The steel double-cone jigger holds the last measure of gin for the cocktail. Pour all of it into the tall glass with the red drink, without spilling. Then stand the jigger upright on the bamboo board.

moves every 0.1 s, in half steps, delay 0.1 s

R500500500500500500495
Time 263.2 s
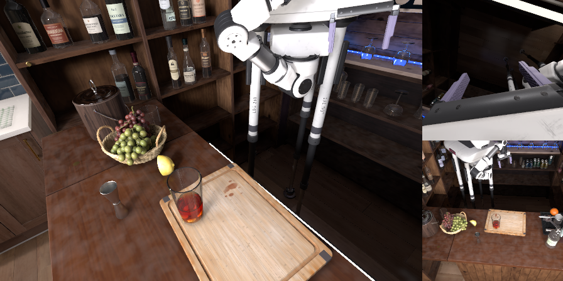C537 R591548405505599485410511541110e509533425

R488506496
R468514492497502503491
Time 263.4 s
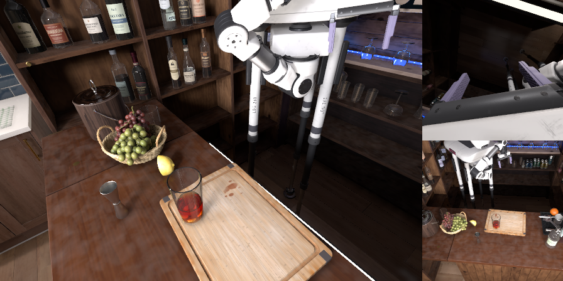C537 R591548405505599485410511541106e508534425

R445522486494506506500
R431526481490510509495
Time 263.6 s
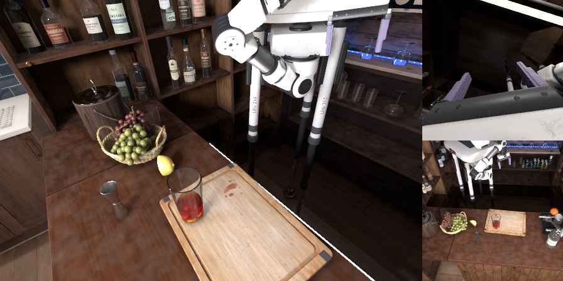C537 R585550403503598483410510543101e505537427

R417532477489512512500
R409536473488512514496e455532567
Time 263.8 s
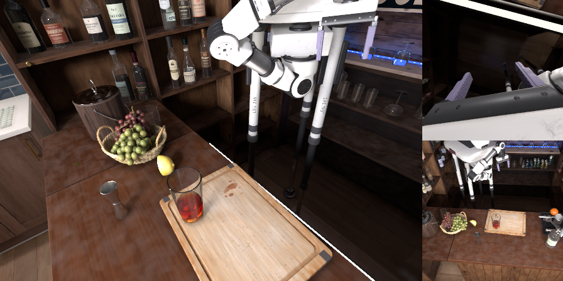C537 R577553401498598479412509546096e501541430

R400536472488512514500e458518609
R396536473488512514495e463522607
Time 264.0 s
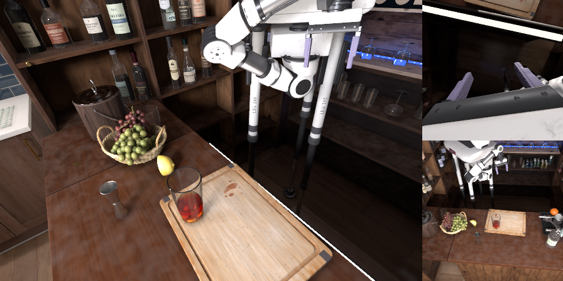C537 R566557397493596475413506550092e496543441

R396536473488512514500e470530594
R395536469488512514496e479530591
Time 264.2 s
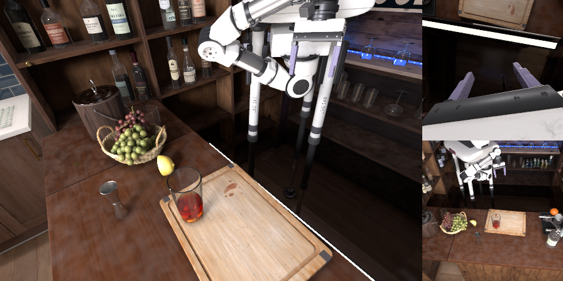C537 R556561394487595471415504553087e492547451

R393532470488512514500e489522596
R391528470486512515495e496518590
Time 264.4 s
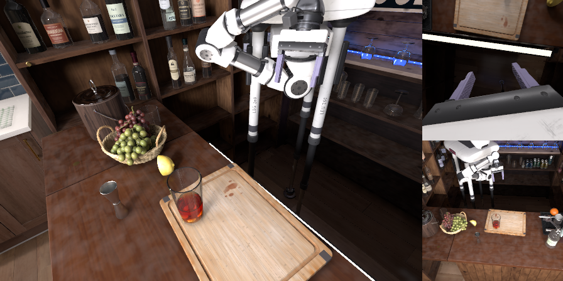C537 R544565391481593468418502557083e491549461

R391526470486512515500e503512587
R393526468486512515500e506512576
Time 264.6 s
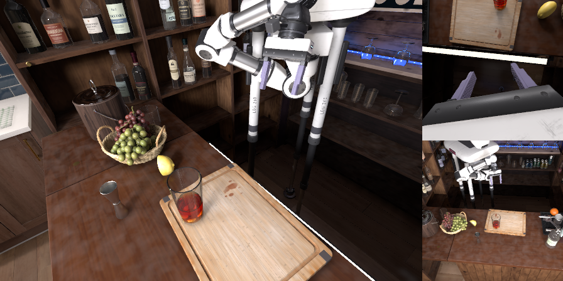C537 R533568388474590464420501560078e491551470

R393524468488512514500e500522552
R391522468488512514500
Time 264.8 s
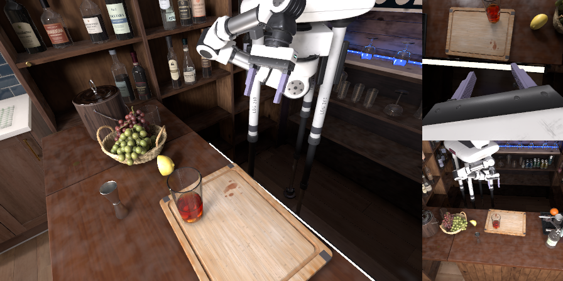C537 R519571384467586462423499564078e491553476

R390522467486512515500
R390522467486512515500
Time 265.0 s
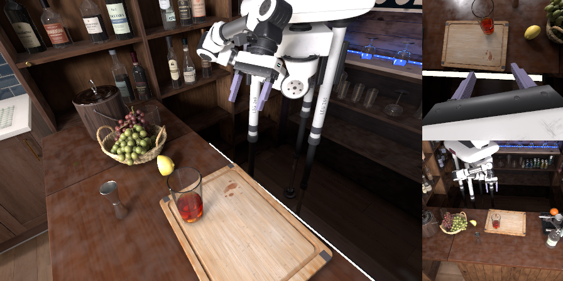C537 R510573381462583460426499567078e490557479

R393522468486514515500
R392522466486514515500
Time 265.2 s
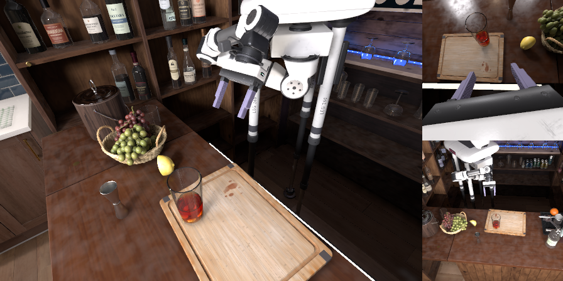C537 R499575378456579458429498570078e490560481

R391522464486512515500
R391522464486512515500
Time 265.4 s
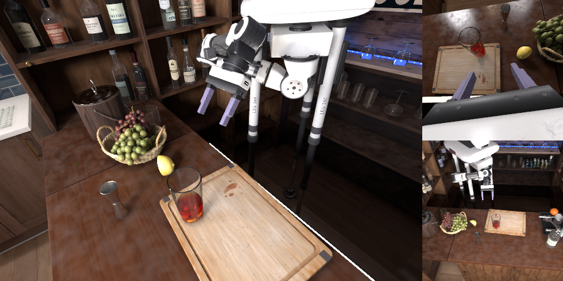C537 R487578374450575456432498573078e489564482

R394522465486512515500
R393524463488512514500
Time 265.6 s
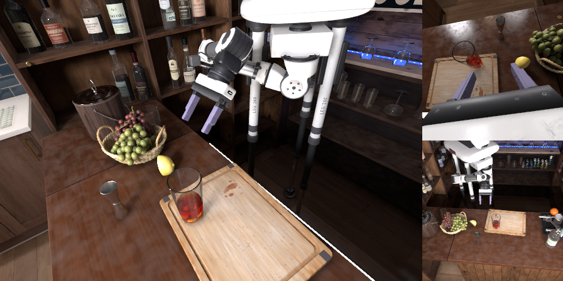C537 R476580371445570455436498576078e488567482

R395526461488512514500
R396528458486512515500
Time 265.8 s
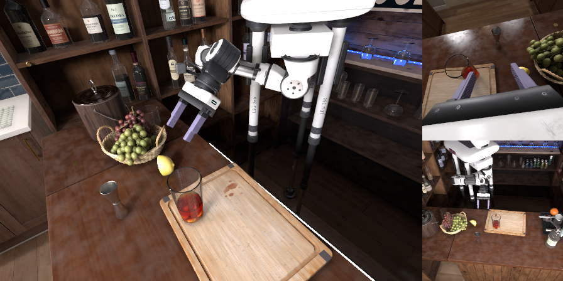C537 R465583367439566455439498579078e487569480

R400530457486512515500
R403532456488512514500
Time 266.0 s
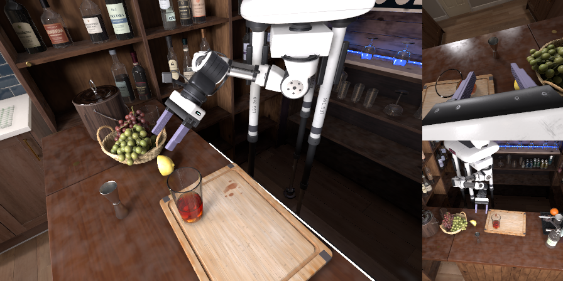C537 R454586362434560455443499582078e485573477

R411536453491508511500
R417538452492506509500
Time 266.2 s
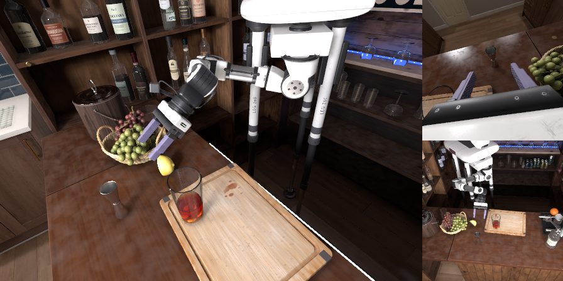C537 R444590358430556455446499584078e484576474

R426538453
R435536456
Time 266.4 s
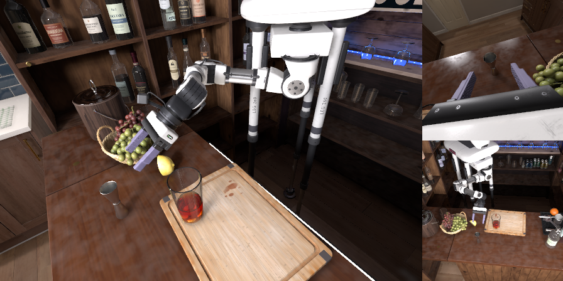C537 R436594353429554455447500585078e483579469

R447532461
R458526468
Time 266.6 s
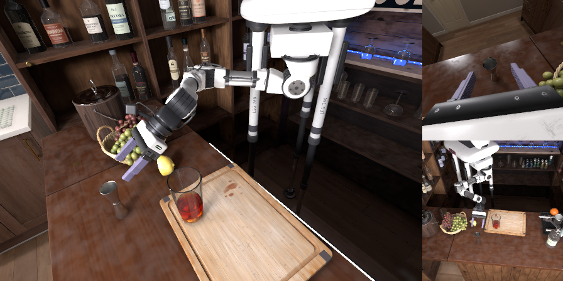C537 R429598348429554455447500585078e482581465

R474516477
R490506489
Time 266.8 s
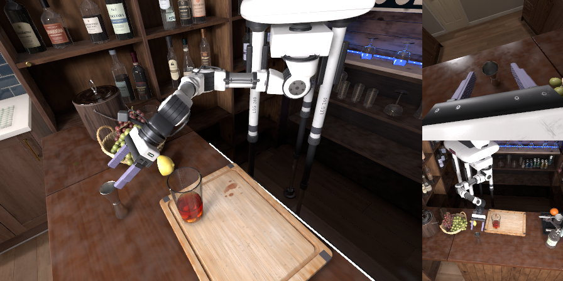C537 R427599347429554455447500585078e482583462

hold
hold
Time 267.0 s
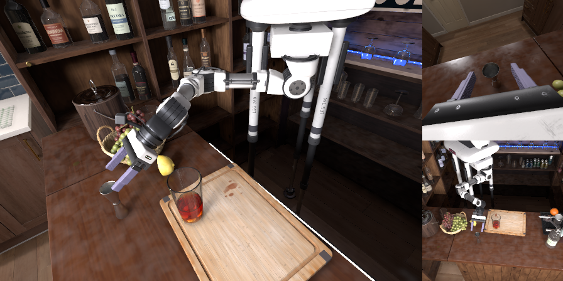C537 R427599346429554455447500585078e482583462

R499502498
R499510496
R498520492500500500489
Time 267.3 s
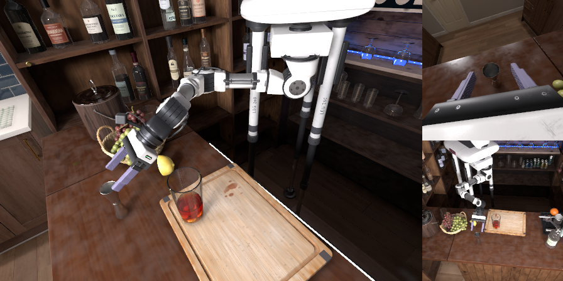C537 R427600346429554455447500585078e482583462

R494540487
R489558485500500500479
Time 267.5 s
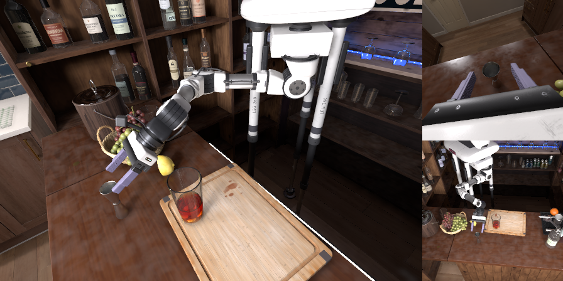C537 R426604345429554455447500585078e482585461

R485570486
R480570485500500500476e500532487
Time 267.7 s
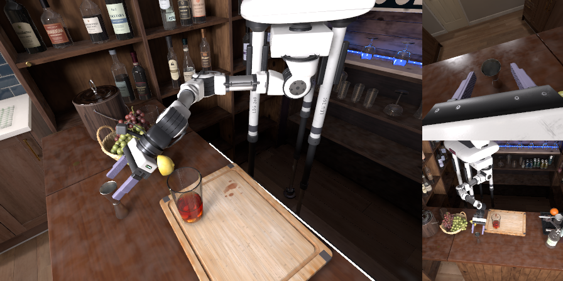C537 R425609344429554455447500585063e482589459

R481564487e501524489
R484550489500500500490e501520489
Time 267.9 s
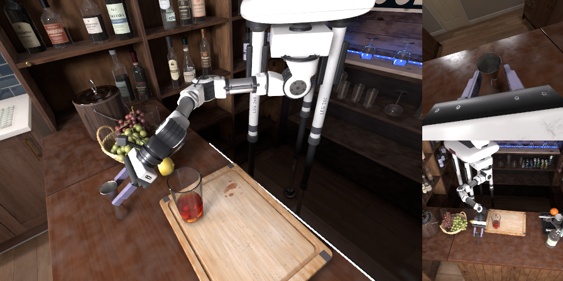C537 R423616342429554455447500585046e482592458

R487534492e501520491
R490520495
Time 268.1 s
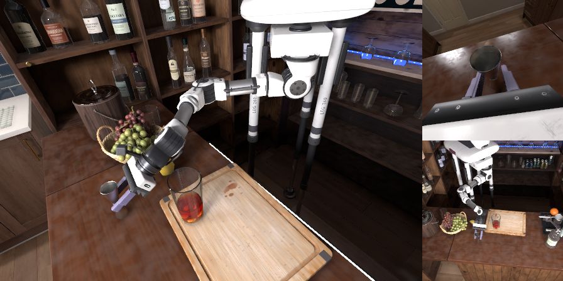C537 R421621341429554455447500585036e482594457

R495508497
hold
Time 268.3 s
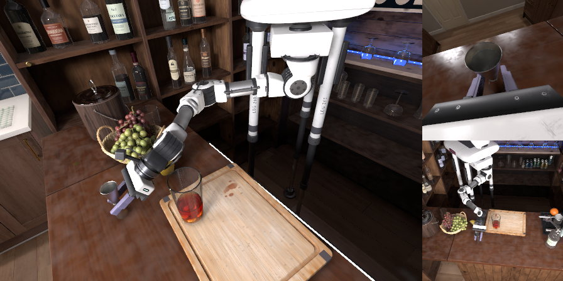C537 R420623340429554455447500585036e482595456

hold
R500498500500500500464
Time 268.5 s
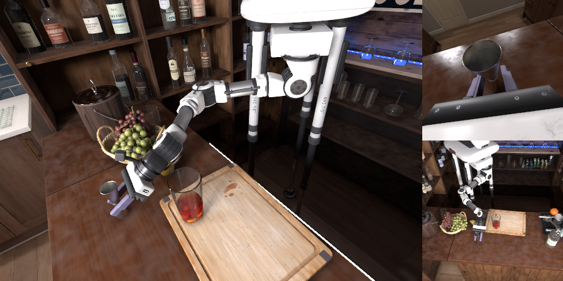C537 R420623340429554455447500585036e482595456

R500498500
hold
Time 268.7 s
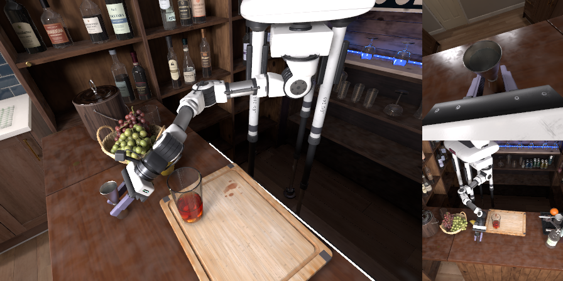C537 R420623340429554455447500585036e482595456

hold
hold
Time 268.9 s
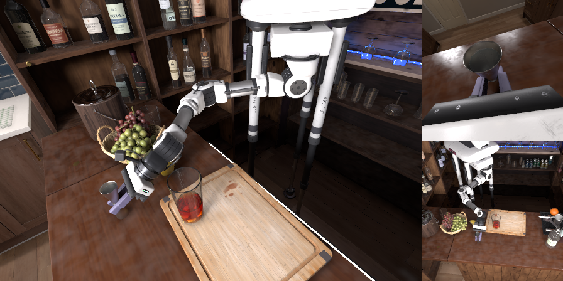C537 R420623340429554455447500585021e482595456

hold
hold
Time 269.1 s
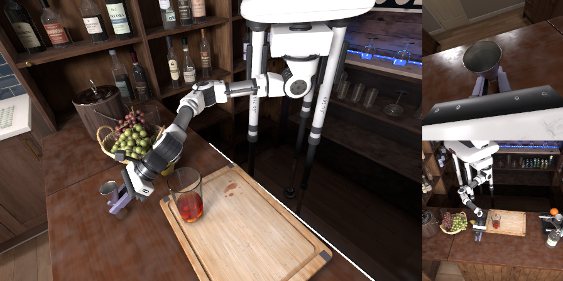C537 R420623340429554455447500585020e482595456

hold
R500492500
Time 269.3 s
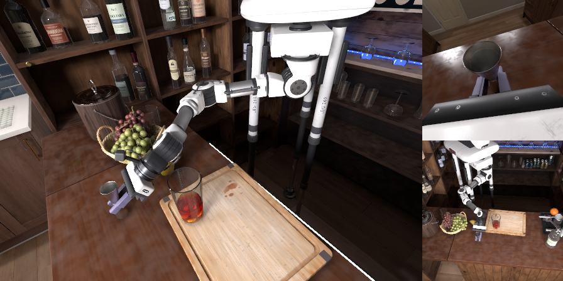C537 R420623340429554455447500585020e482595456

R503482501
R515466508500496500500
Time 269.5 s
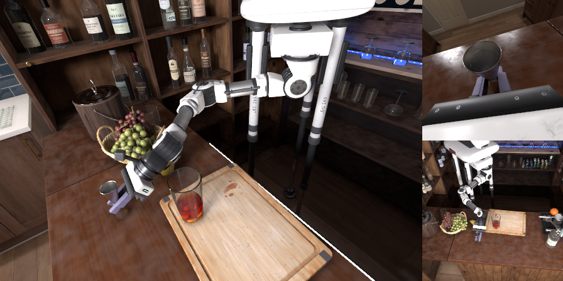C537 R421621340429554455447500585020e482594456

R530454515500494500500
R544446524500490500500
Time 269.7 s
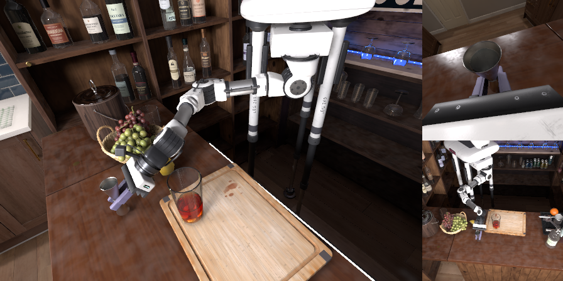C537 R424617342430554454445500583020e482592459

R555442526500484500500
R564444529500480500500
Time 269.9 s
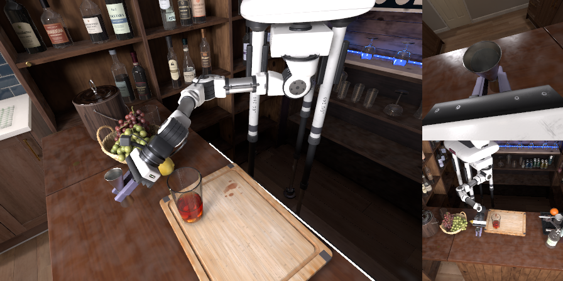C537 R431609346433554449439500579020e482589464

R574446533500480500500e508472563
R580450533500480500500e510472564
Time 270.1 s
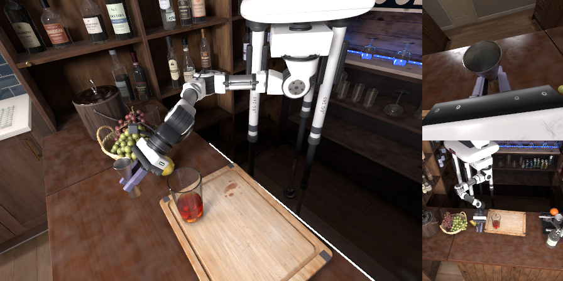C537 R437605348436554445435500576020e483587471

R583452534500480500500e512474557
R586456531499480498500e514478554
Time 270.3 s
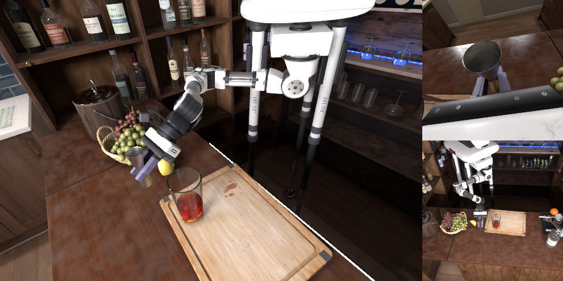C537 R445600352440553440429500571020e484584477

R589460528499480498500e514480550
R590460523500478500500
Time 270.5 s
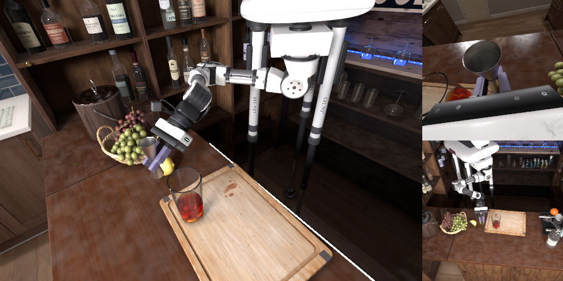C537 R455596355444553436425500566020e485582483

R588464518502478499500
R587472507501480497500
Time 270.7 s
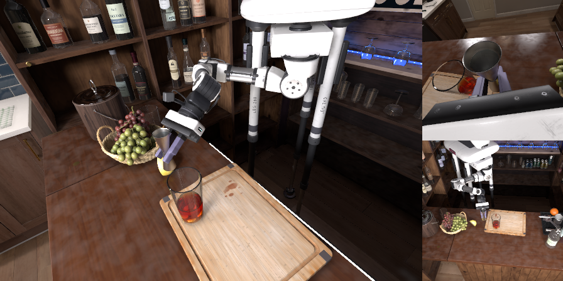C537 R464592357450553432420500560020e487580486

R583476498503480495500
R580480486501480491500
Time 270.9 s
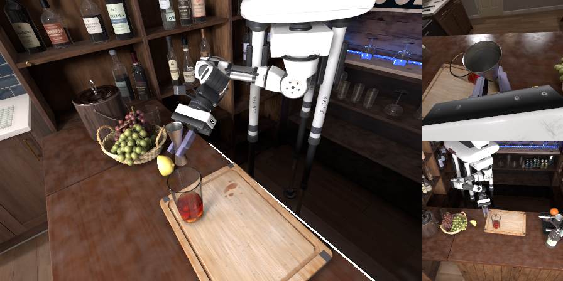C537 R473590358455555429416500554020e487579487

R574484476503478489500
R564490464502478487500e493488471
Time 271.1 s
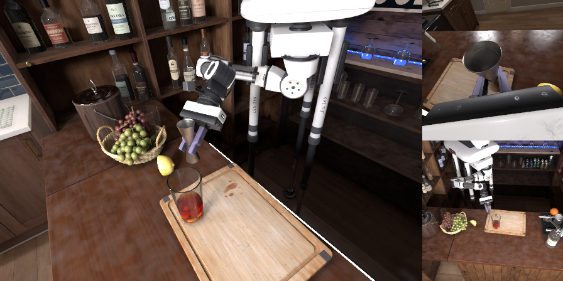C537 R481588355463557427412503547020e487578485

R555492455502480487500
R542494448502482487500
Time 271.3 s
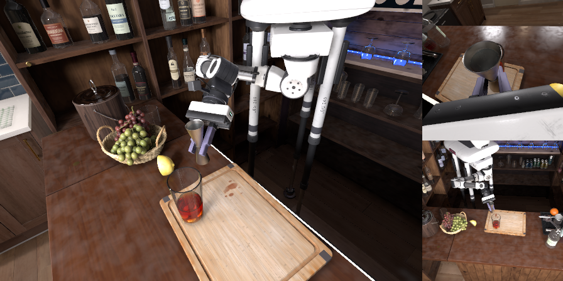C537 R487587351471559425409507541020e486576481

R532496443503484489500
R520498445501488491500
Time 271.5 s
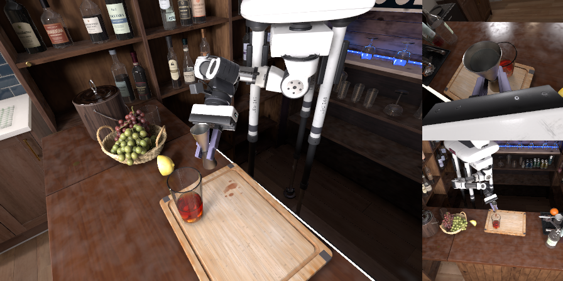C537 R491587343480562424407512534020e484576476

R512500454500492494500
R505500475
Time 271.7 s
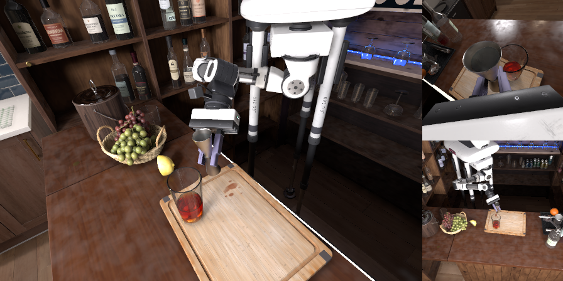C537 R492587340482562424406513532020e483576471

R499500492
hold
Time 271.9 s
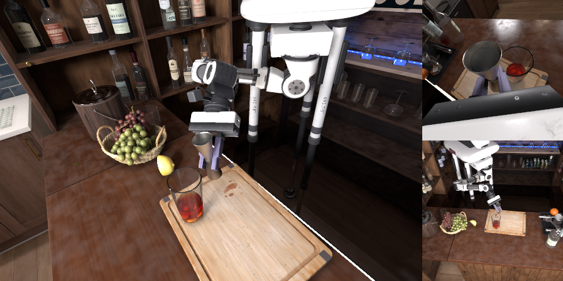C537 R492587339483562423406514532020e483576470

hold
hold
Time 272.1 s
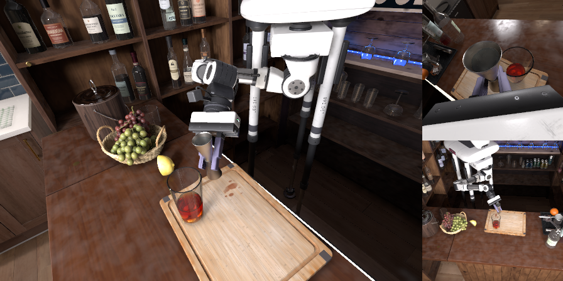C537 R492587339483562423406514532020e483576470

hold
hold
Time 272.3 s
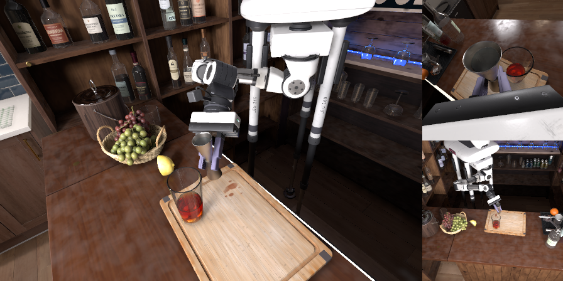C537 R492587339483562423406514532020e483576470

hold
hold
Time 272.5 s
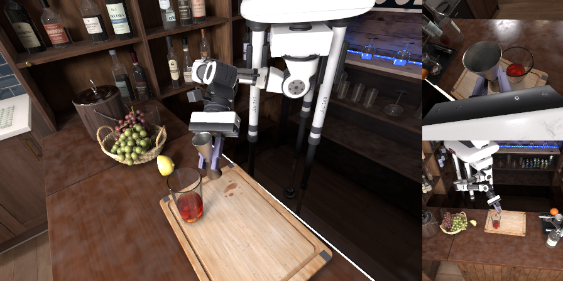C537 R492587339483562423406514532020e483576470

hold
hold
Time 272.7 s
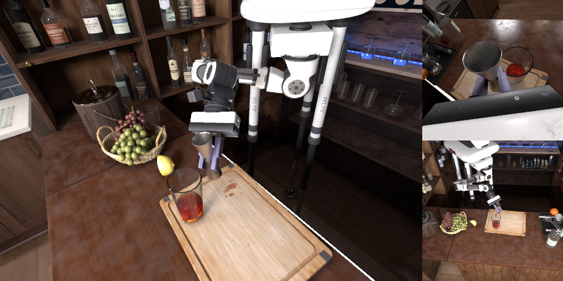C537 R492587339483562423406514532020e483576470

hold
hold
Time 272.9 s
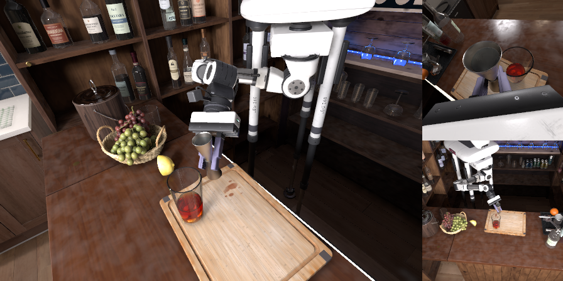C537 R492587339483562423406514532020e483576470

hold
hold
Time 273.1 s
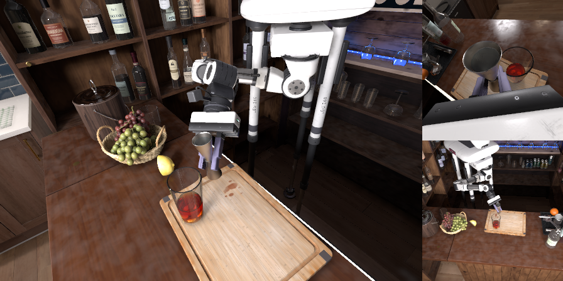C537 R492587339483562423406514532020e483576470

hold
hold
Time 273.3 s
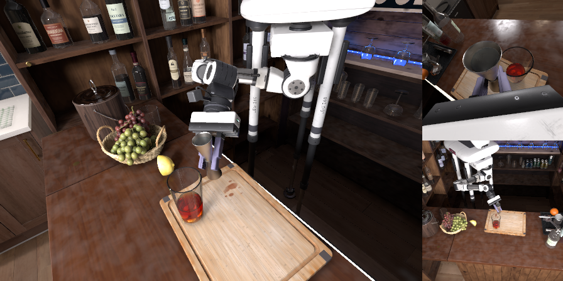C537 R492587339483562423406514532020e483576470

R496500499503498491500
R491500499508498479500
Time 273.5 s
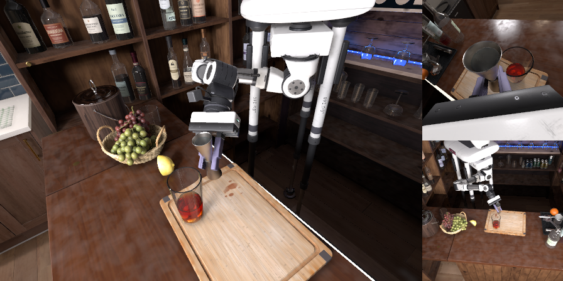C537 R492587339484563424406515532020e483576469

R489502499512500465500
R493502498516500453500
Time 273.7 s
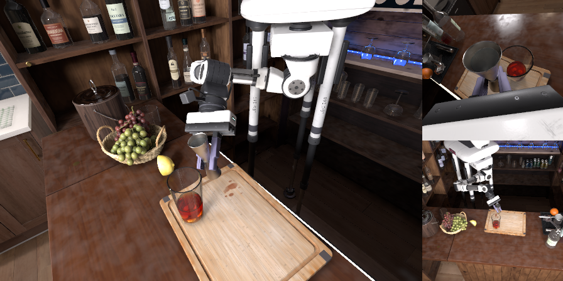C537 R490587339495569428410529533020e483577467

R504502501521500436500
R514502504526500424500
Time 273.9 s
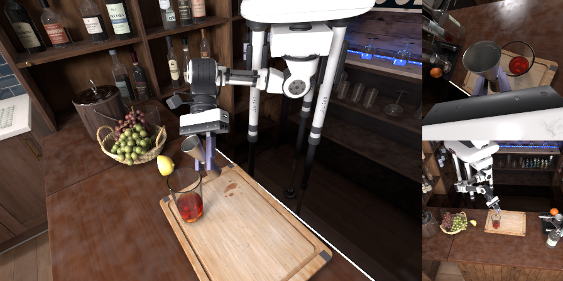C537 R490587338508573432416542535020e482579463

R521504508528500424500
R526506508524500427500
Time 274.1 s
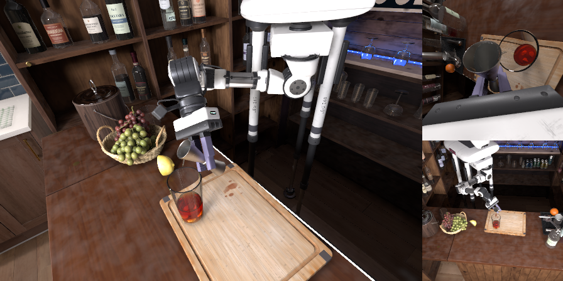C537 R492588339529574440431560541020e482581458

R526508508522500434500
R523508507522498438500
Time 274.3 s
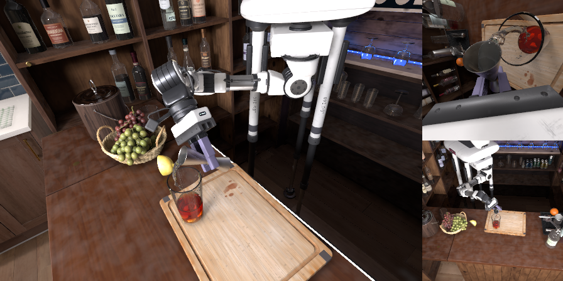C537 R495588340547570446448571547020e482585454

R517496507521498441500
R512484504519500443500
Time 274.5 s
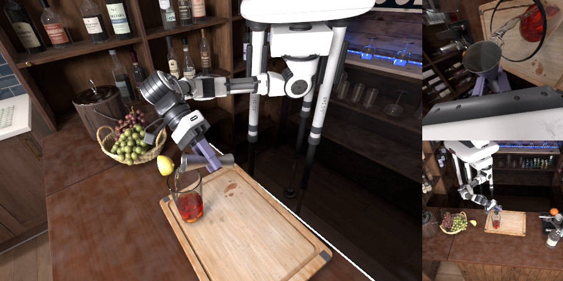C537 R497588341562562451464577552020e482588451

R503474501519500443500
R495468497519500443500
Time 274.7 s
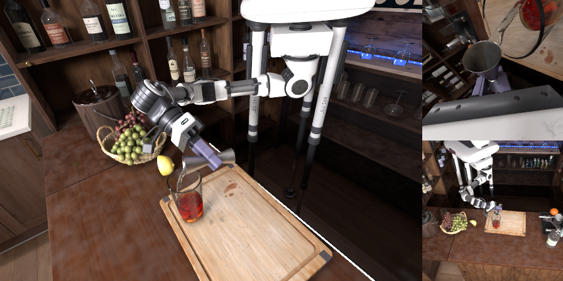C537 R498586341573551455480579558020e482590447

R488468496519500443500
R484470495518500446500
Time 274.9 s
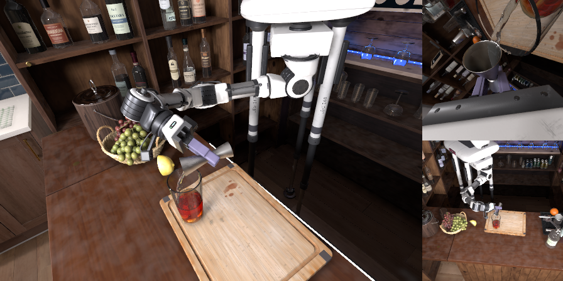C537 R496582341583538459497577564020e483592443

R481474494516498453500
R484480495513498462500
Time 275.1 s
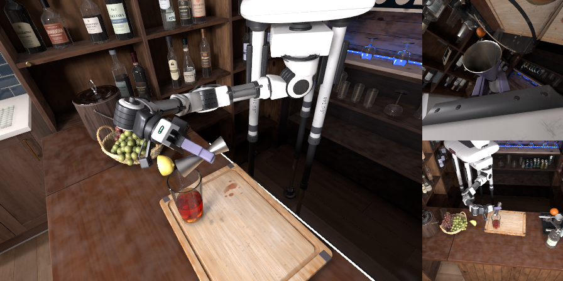C537 R494579340589525461510572569020e484594439

R488486496510500472500
R491490497508502479500
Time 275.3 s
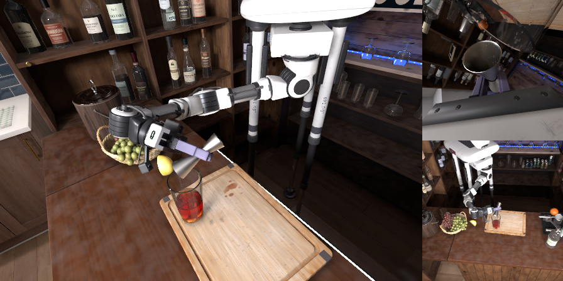C537 R493578340591517462517568572020e484595437

R495492497506500485500
R495496497503500491500
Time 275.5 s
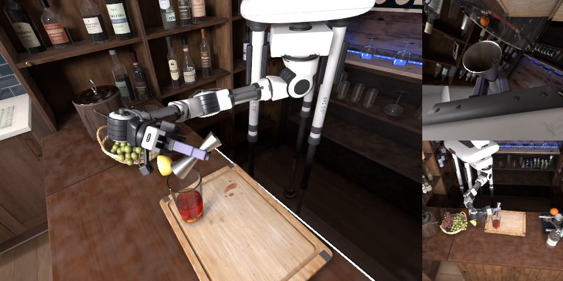C537 R492577339592512462521565573020e485596436

R497498499501500496500
hold
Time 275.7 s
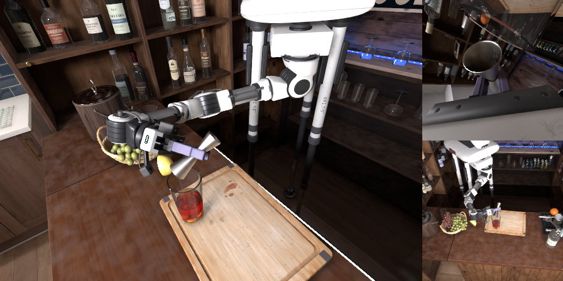C537 R492577339592511462523564574020e485596435

hold
hold
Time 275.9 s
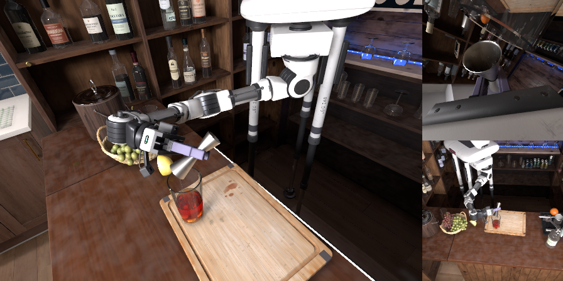C537 R492577339592511462523564573020e485596435

R502502499497500509500
R506504498492500520500
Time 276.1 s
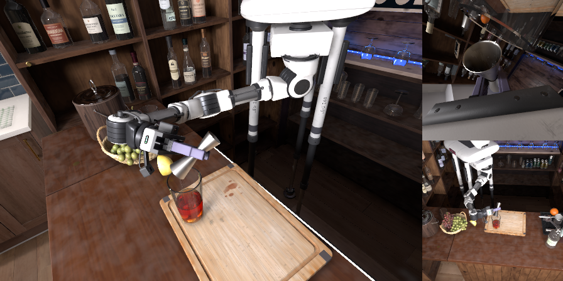C537 R492577339592512462521565573020e485596435

R508506498488500529500
R510508497488500533500
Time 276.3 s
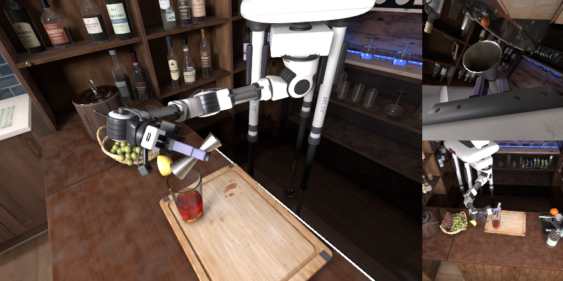C537 R493578339590522461512571569020e484594436

R511510496487500536500
R513514496487500538500
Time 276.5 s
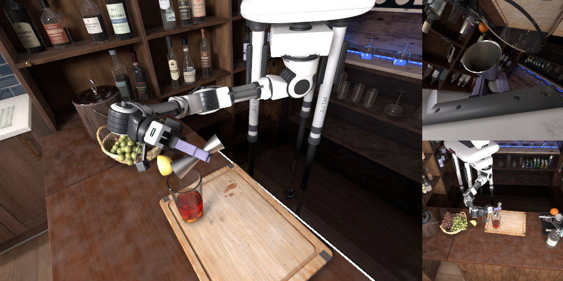C537 R494579338587529460505575566020e484592437

R513514496487500538500
R513516494487500536500
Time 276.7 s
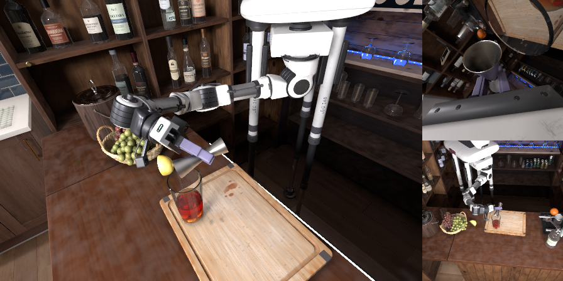C537 R496580338582539459494578563020e483590439

R515518493487498536500
R515518493487498536500
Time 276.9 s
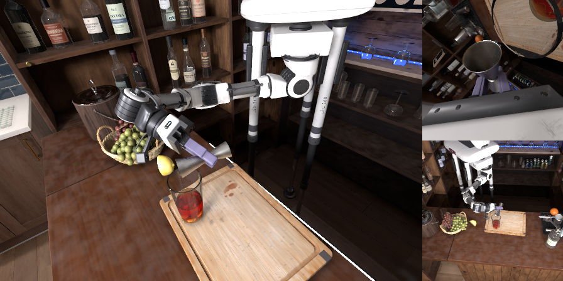C537 R497582337577547457484579558020e483589441

R515520493487500536500
R515522493487500536500
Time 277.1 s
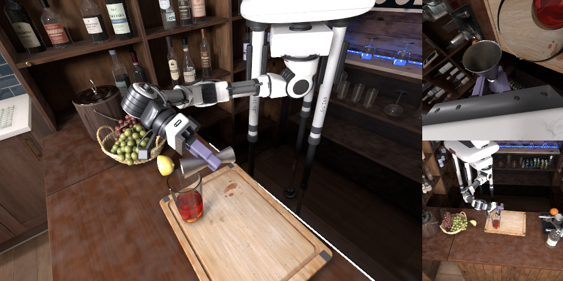C537 R499584336570555455473579554020e483588443

R516522492487500536500
R516522491486500534500
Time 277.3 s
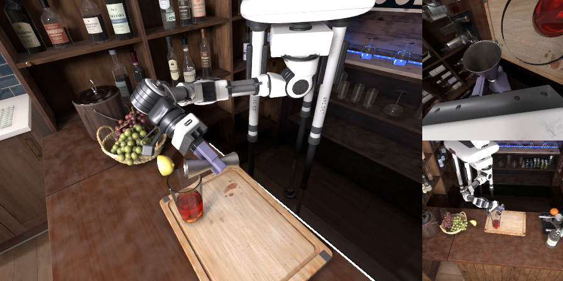C537 R500587336563561452463578550020e482587446

R516522491487500536500
R516524491487500536500
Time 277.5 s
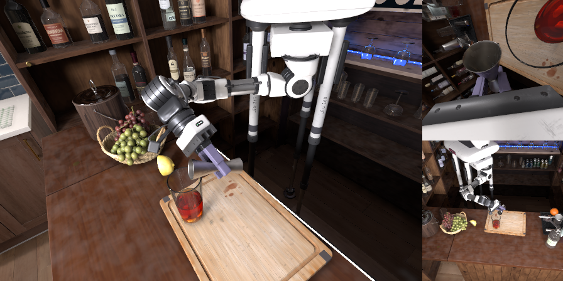C537 R502589335554566449453575546020e482586448

R516524491487500536500
R516526491486500534500
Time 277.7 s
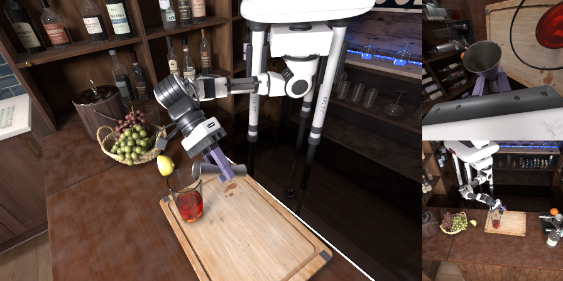C537 R504592334546570445443570542020e482585450

R514526491487500536500
R514524491487500536500
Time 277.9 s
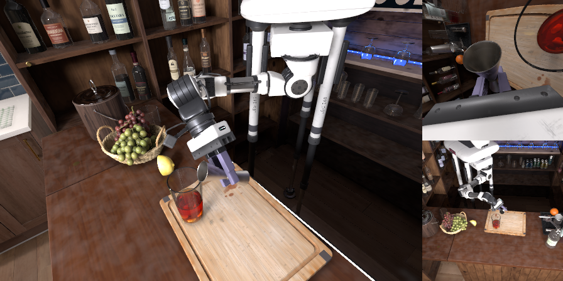C537 R505595332536572441434564539020e482585453

R513526489487500536500
R513526489487500536500
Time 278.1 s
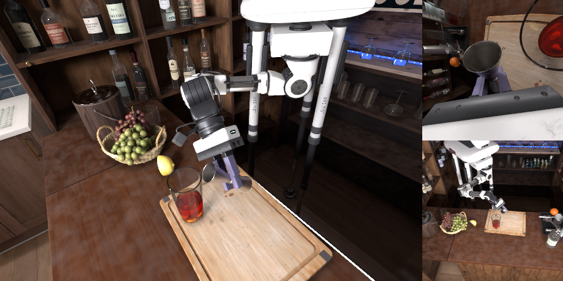C537 R507597331527573438426557535020e482583454

R513528489487500536500
R511528490487498536500
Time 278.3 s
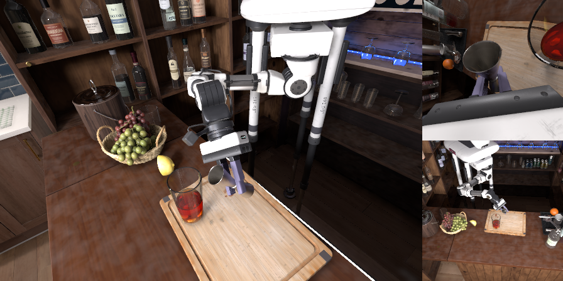C537 R508600330517573434419549533020e482582456

R511528490487498536500
R510528491487500536500
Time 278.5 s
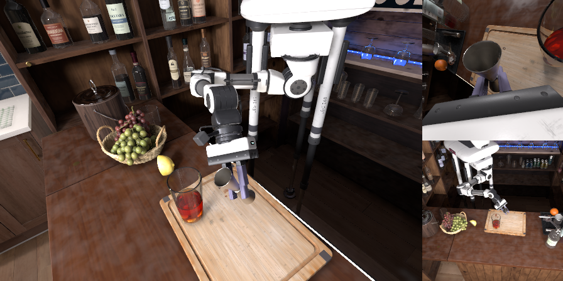C537 R510604329506571429412536529020e482581457

R510530491487500536500
R507530489487500536500
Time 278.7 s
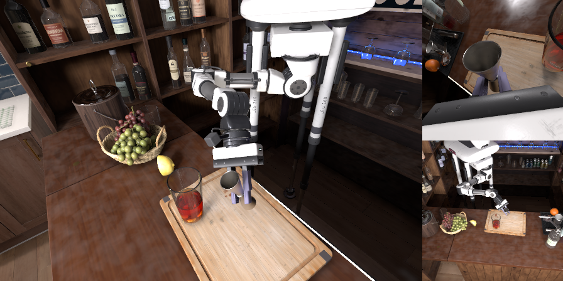C537 R511607328499568427408529528020e482580457

R505530490487500536500
R504530492488500533500
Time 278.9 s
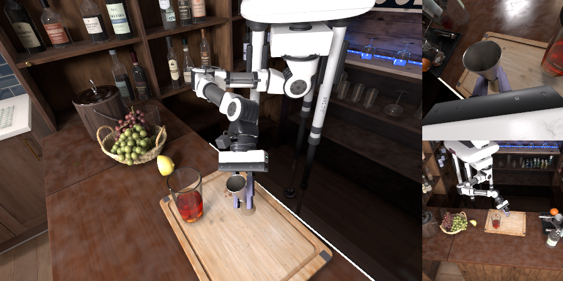C537 R511610327490564423405518527020e482580457

R504532494489500531500
R503532495490500527500
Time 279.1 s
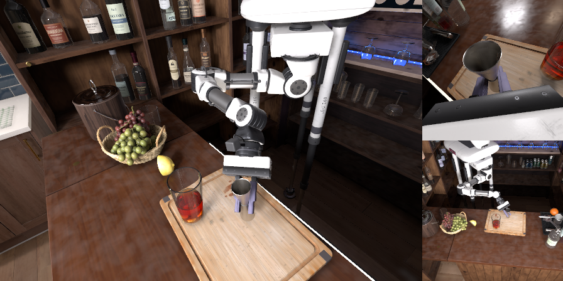C537 R512613327484559421404508526020e482582456

R501534497493500517500
R500534500495500510500
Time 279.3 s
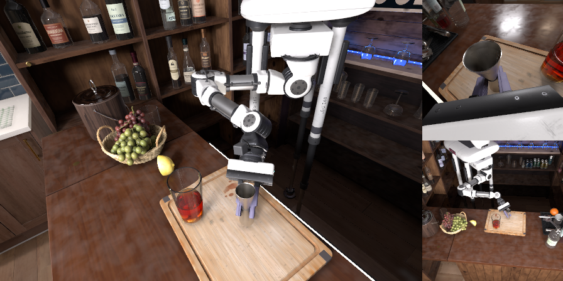C537 R512617326480555419403502526020e482585455

R500526500
R500518500
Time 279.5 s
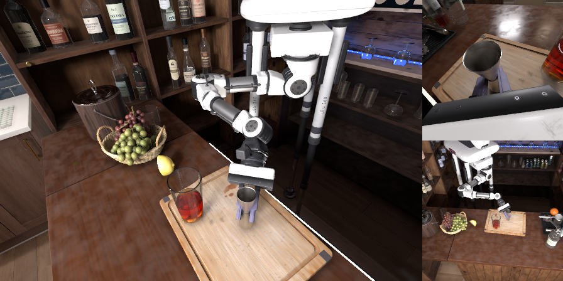C537 R512620326479553418403500525020e482588455

R500510500
hold
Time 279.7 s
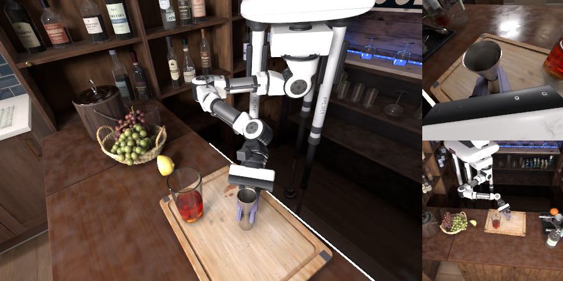C537 R512620326479553418403500525020e482589455

hold
R500506500502500499517
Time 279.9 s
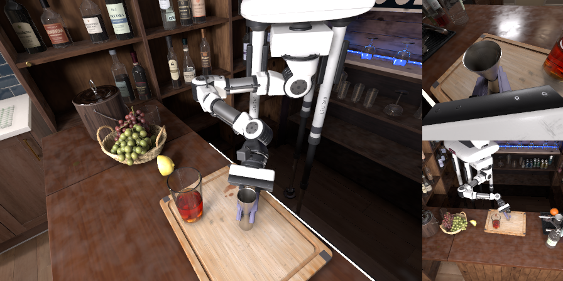C537 R512620326479553418403500525020e482589455

R500502500503500501526
hold
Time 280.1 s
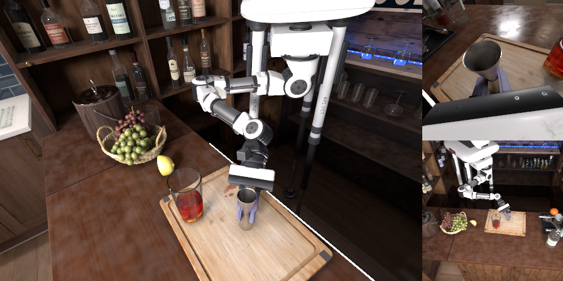C537 R512620326478553418403500525020e482588455

R498502501502500499500
hold
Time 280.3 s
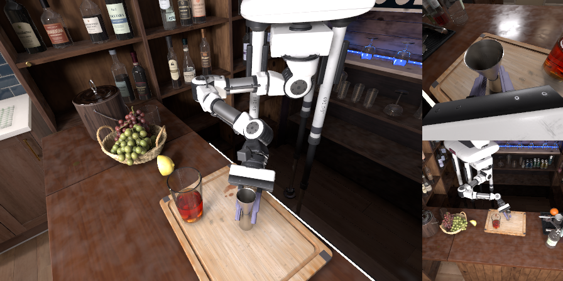C537 R512620326478554418403500525042e482588455

hold
hold
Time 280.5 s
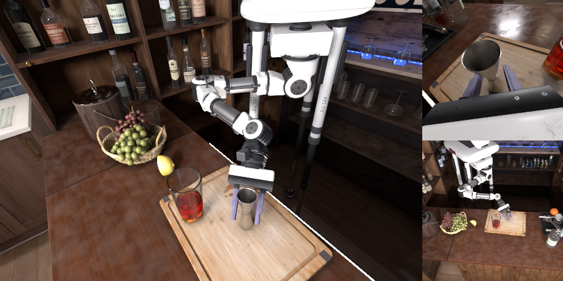C537 R512620326479554419403500525046e482588455

R500498500500500500513
R502490508
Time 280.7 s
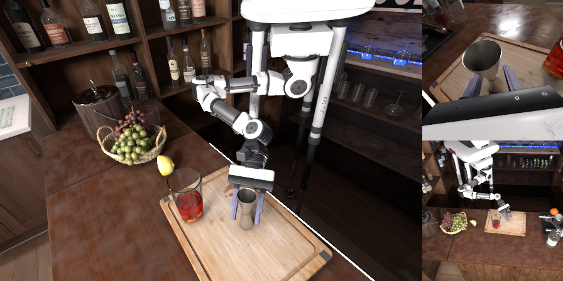C537 R512620326479554419403500525059e482588455

R506480519500500500513
R511460534
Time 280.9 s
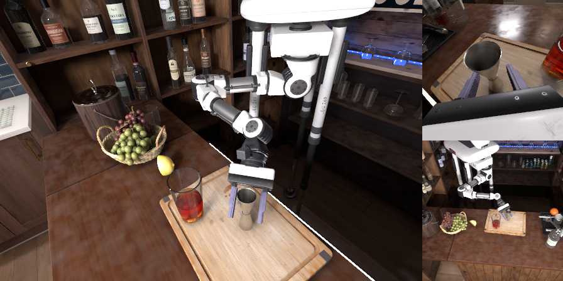C537 R512618328479554418403500525072e482587457

R513440546500500500514e503454541
R514422554
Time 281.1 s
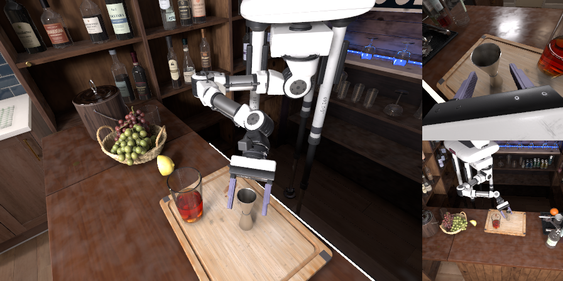C537 R514612333479554418403500525086e482583461

R514416554500500500513
R513422546
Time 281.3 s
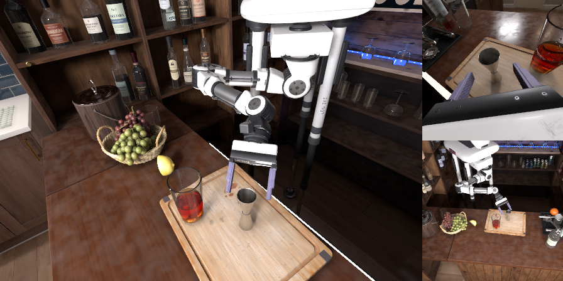C537 R515603339478554418403500526099e483577466

R511436534500500500511
R507456523
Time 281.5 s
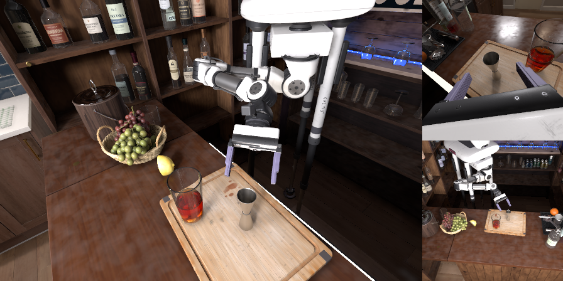C537 R516596343478554418403500526110e484573470

R504472513e507478515
R502486506
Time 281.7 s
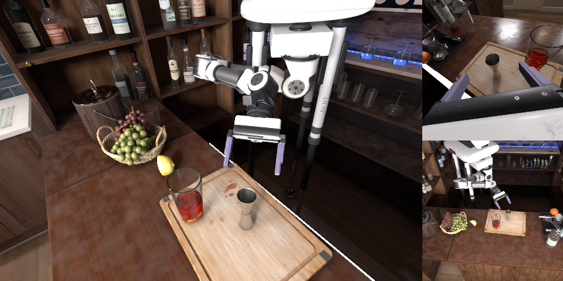C537 R517593344478554418403500526110e485571471

hold
hold
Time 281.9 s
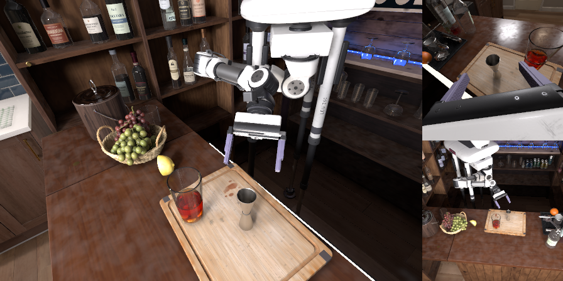C537 R517592345478554418403500526110e485570472

hold
hold
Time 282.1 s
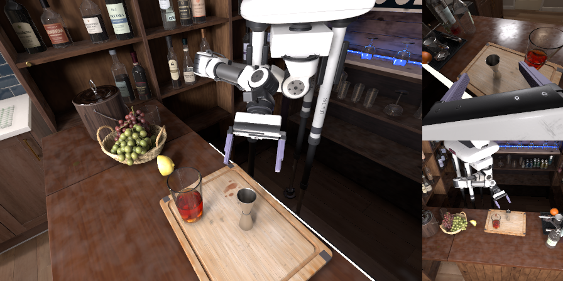C537 R517592344478554418403500526110e485570472

hold
hold
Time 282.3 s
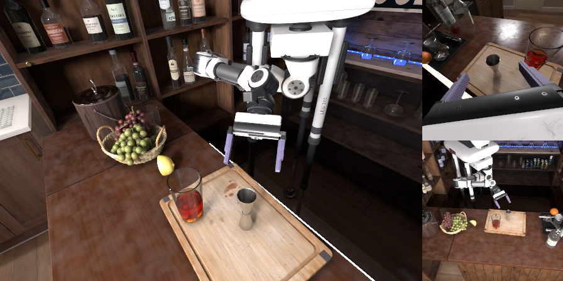C537 R517592344478554418403500526110e485570472

hold
hold
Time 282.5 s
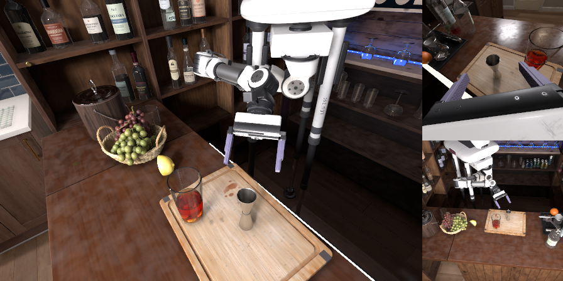C537 R517592344478554418403500526110e485570472

hold
hold
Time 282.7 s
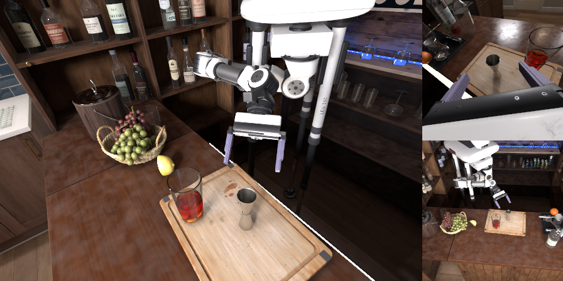C537 R517592344478554418403500526110e485570472

hold
hold
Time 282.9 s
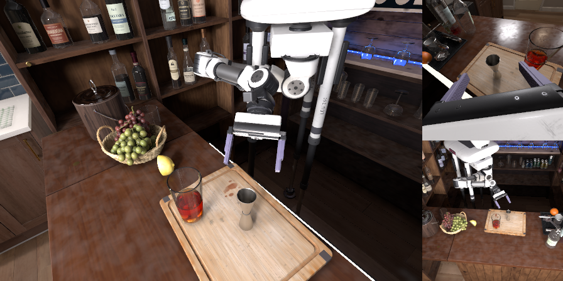C537 R517592344478554418403500526110e485570472

hold
hold
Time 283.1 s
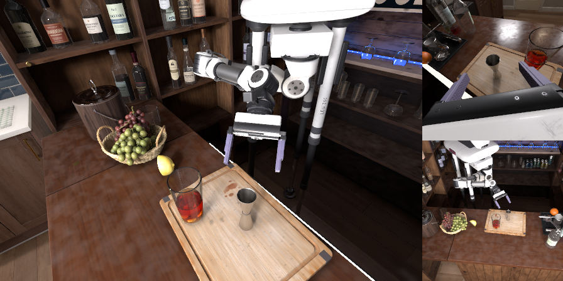C537 R517592344478554418403500526110e485570472

hold
hold
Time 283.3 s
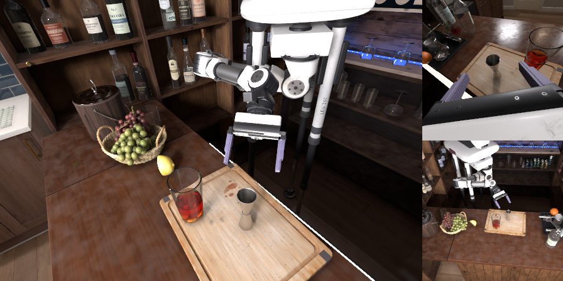C537 R517592344478554418403500526110e485570472

done
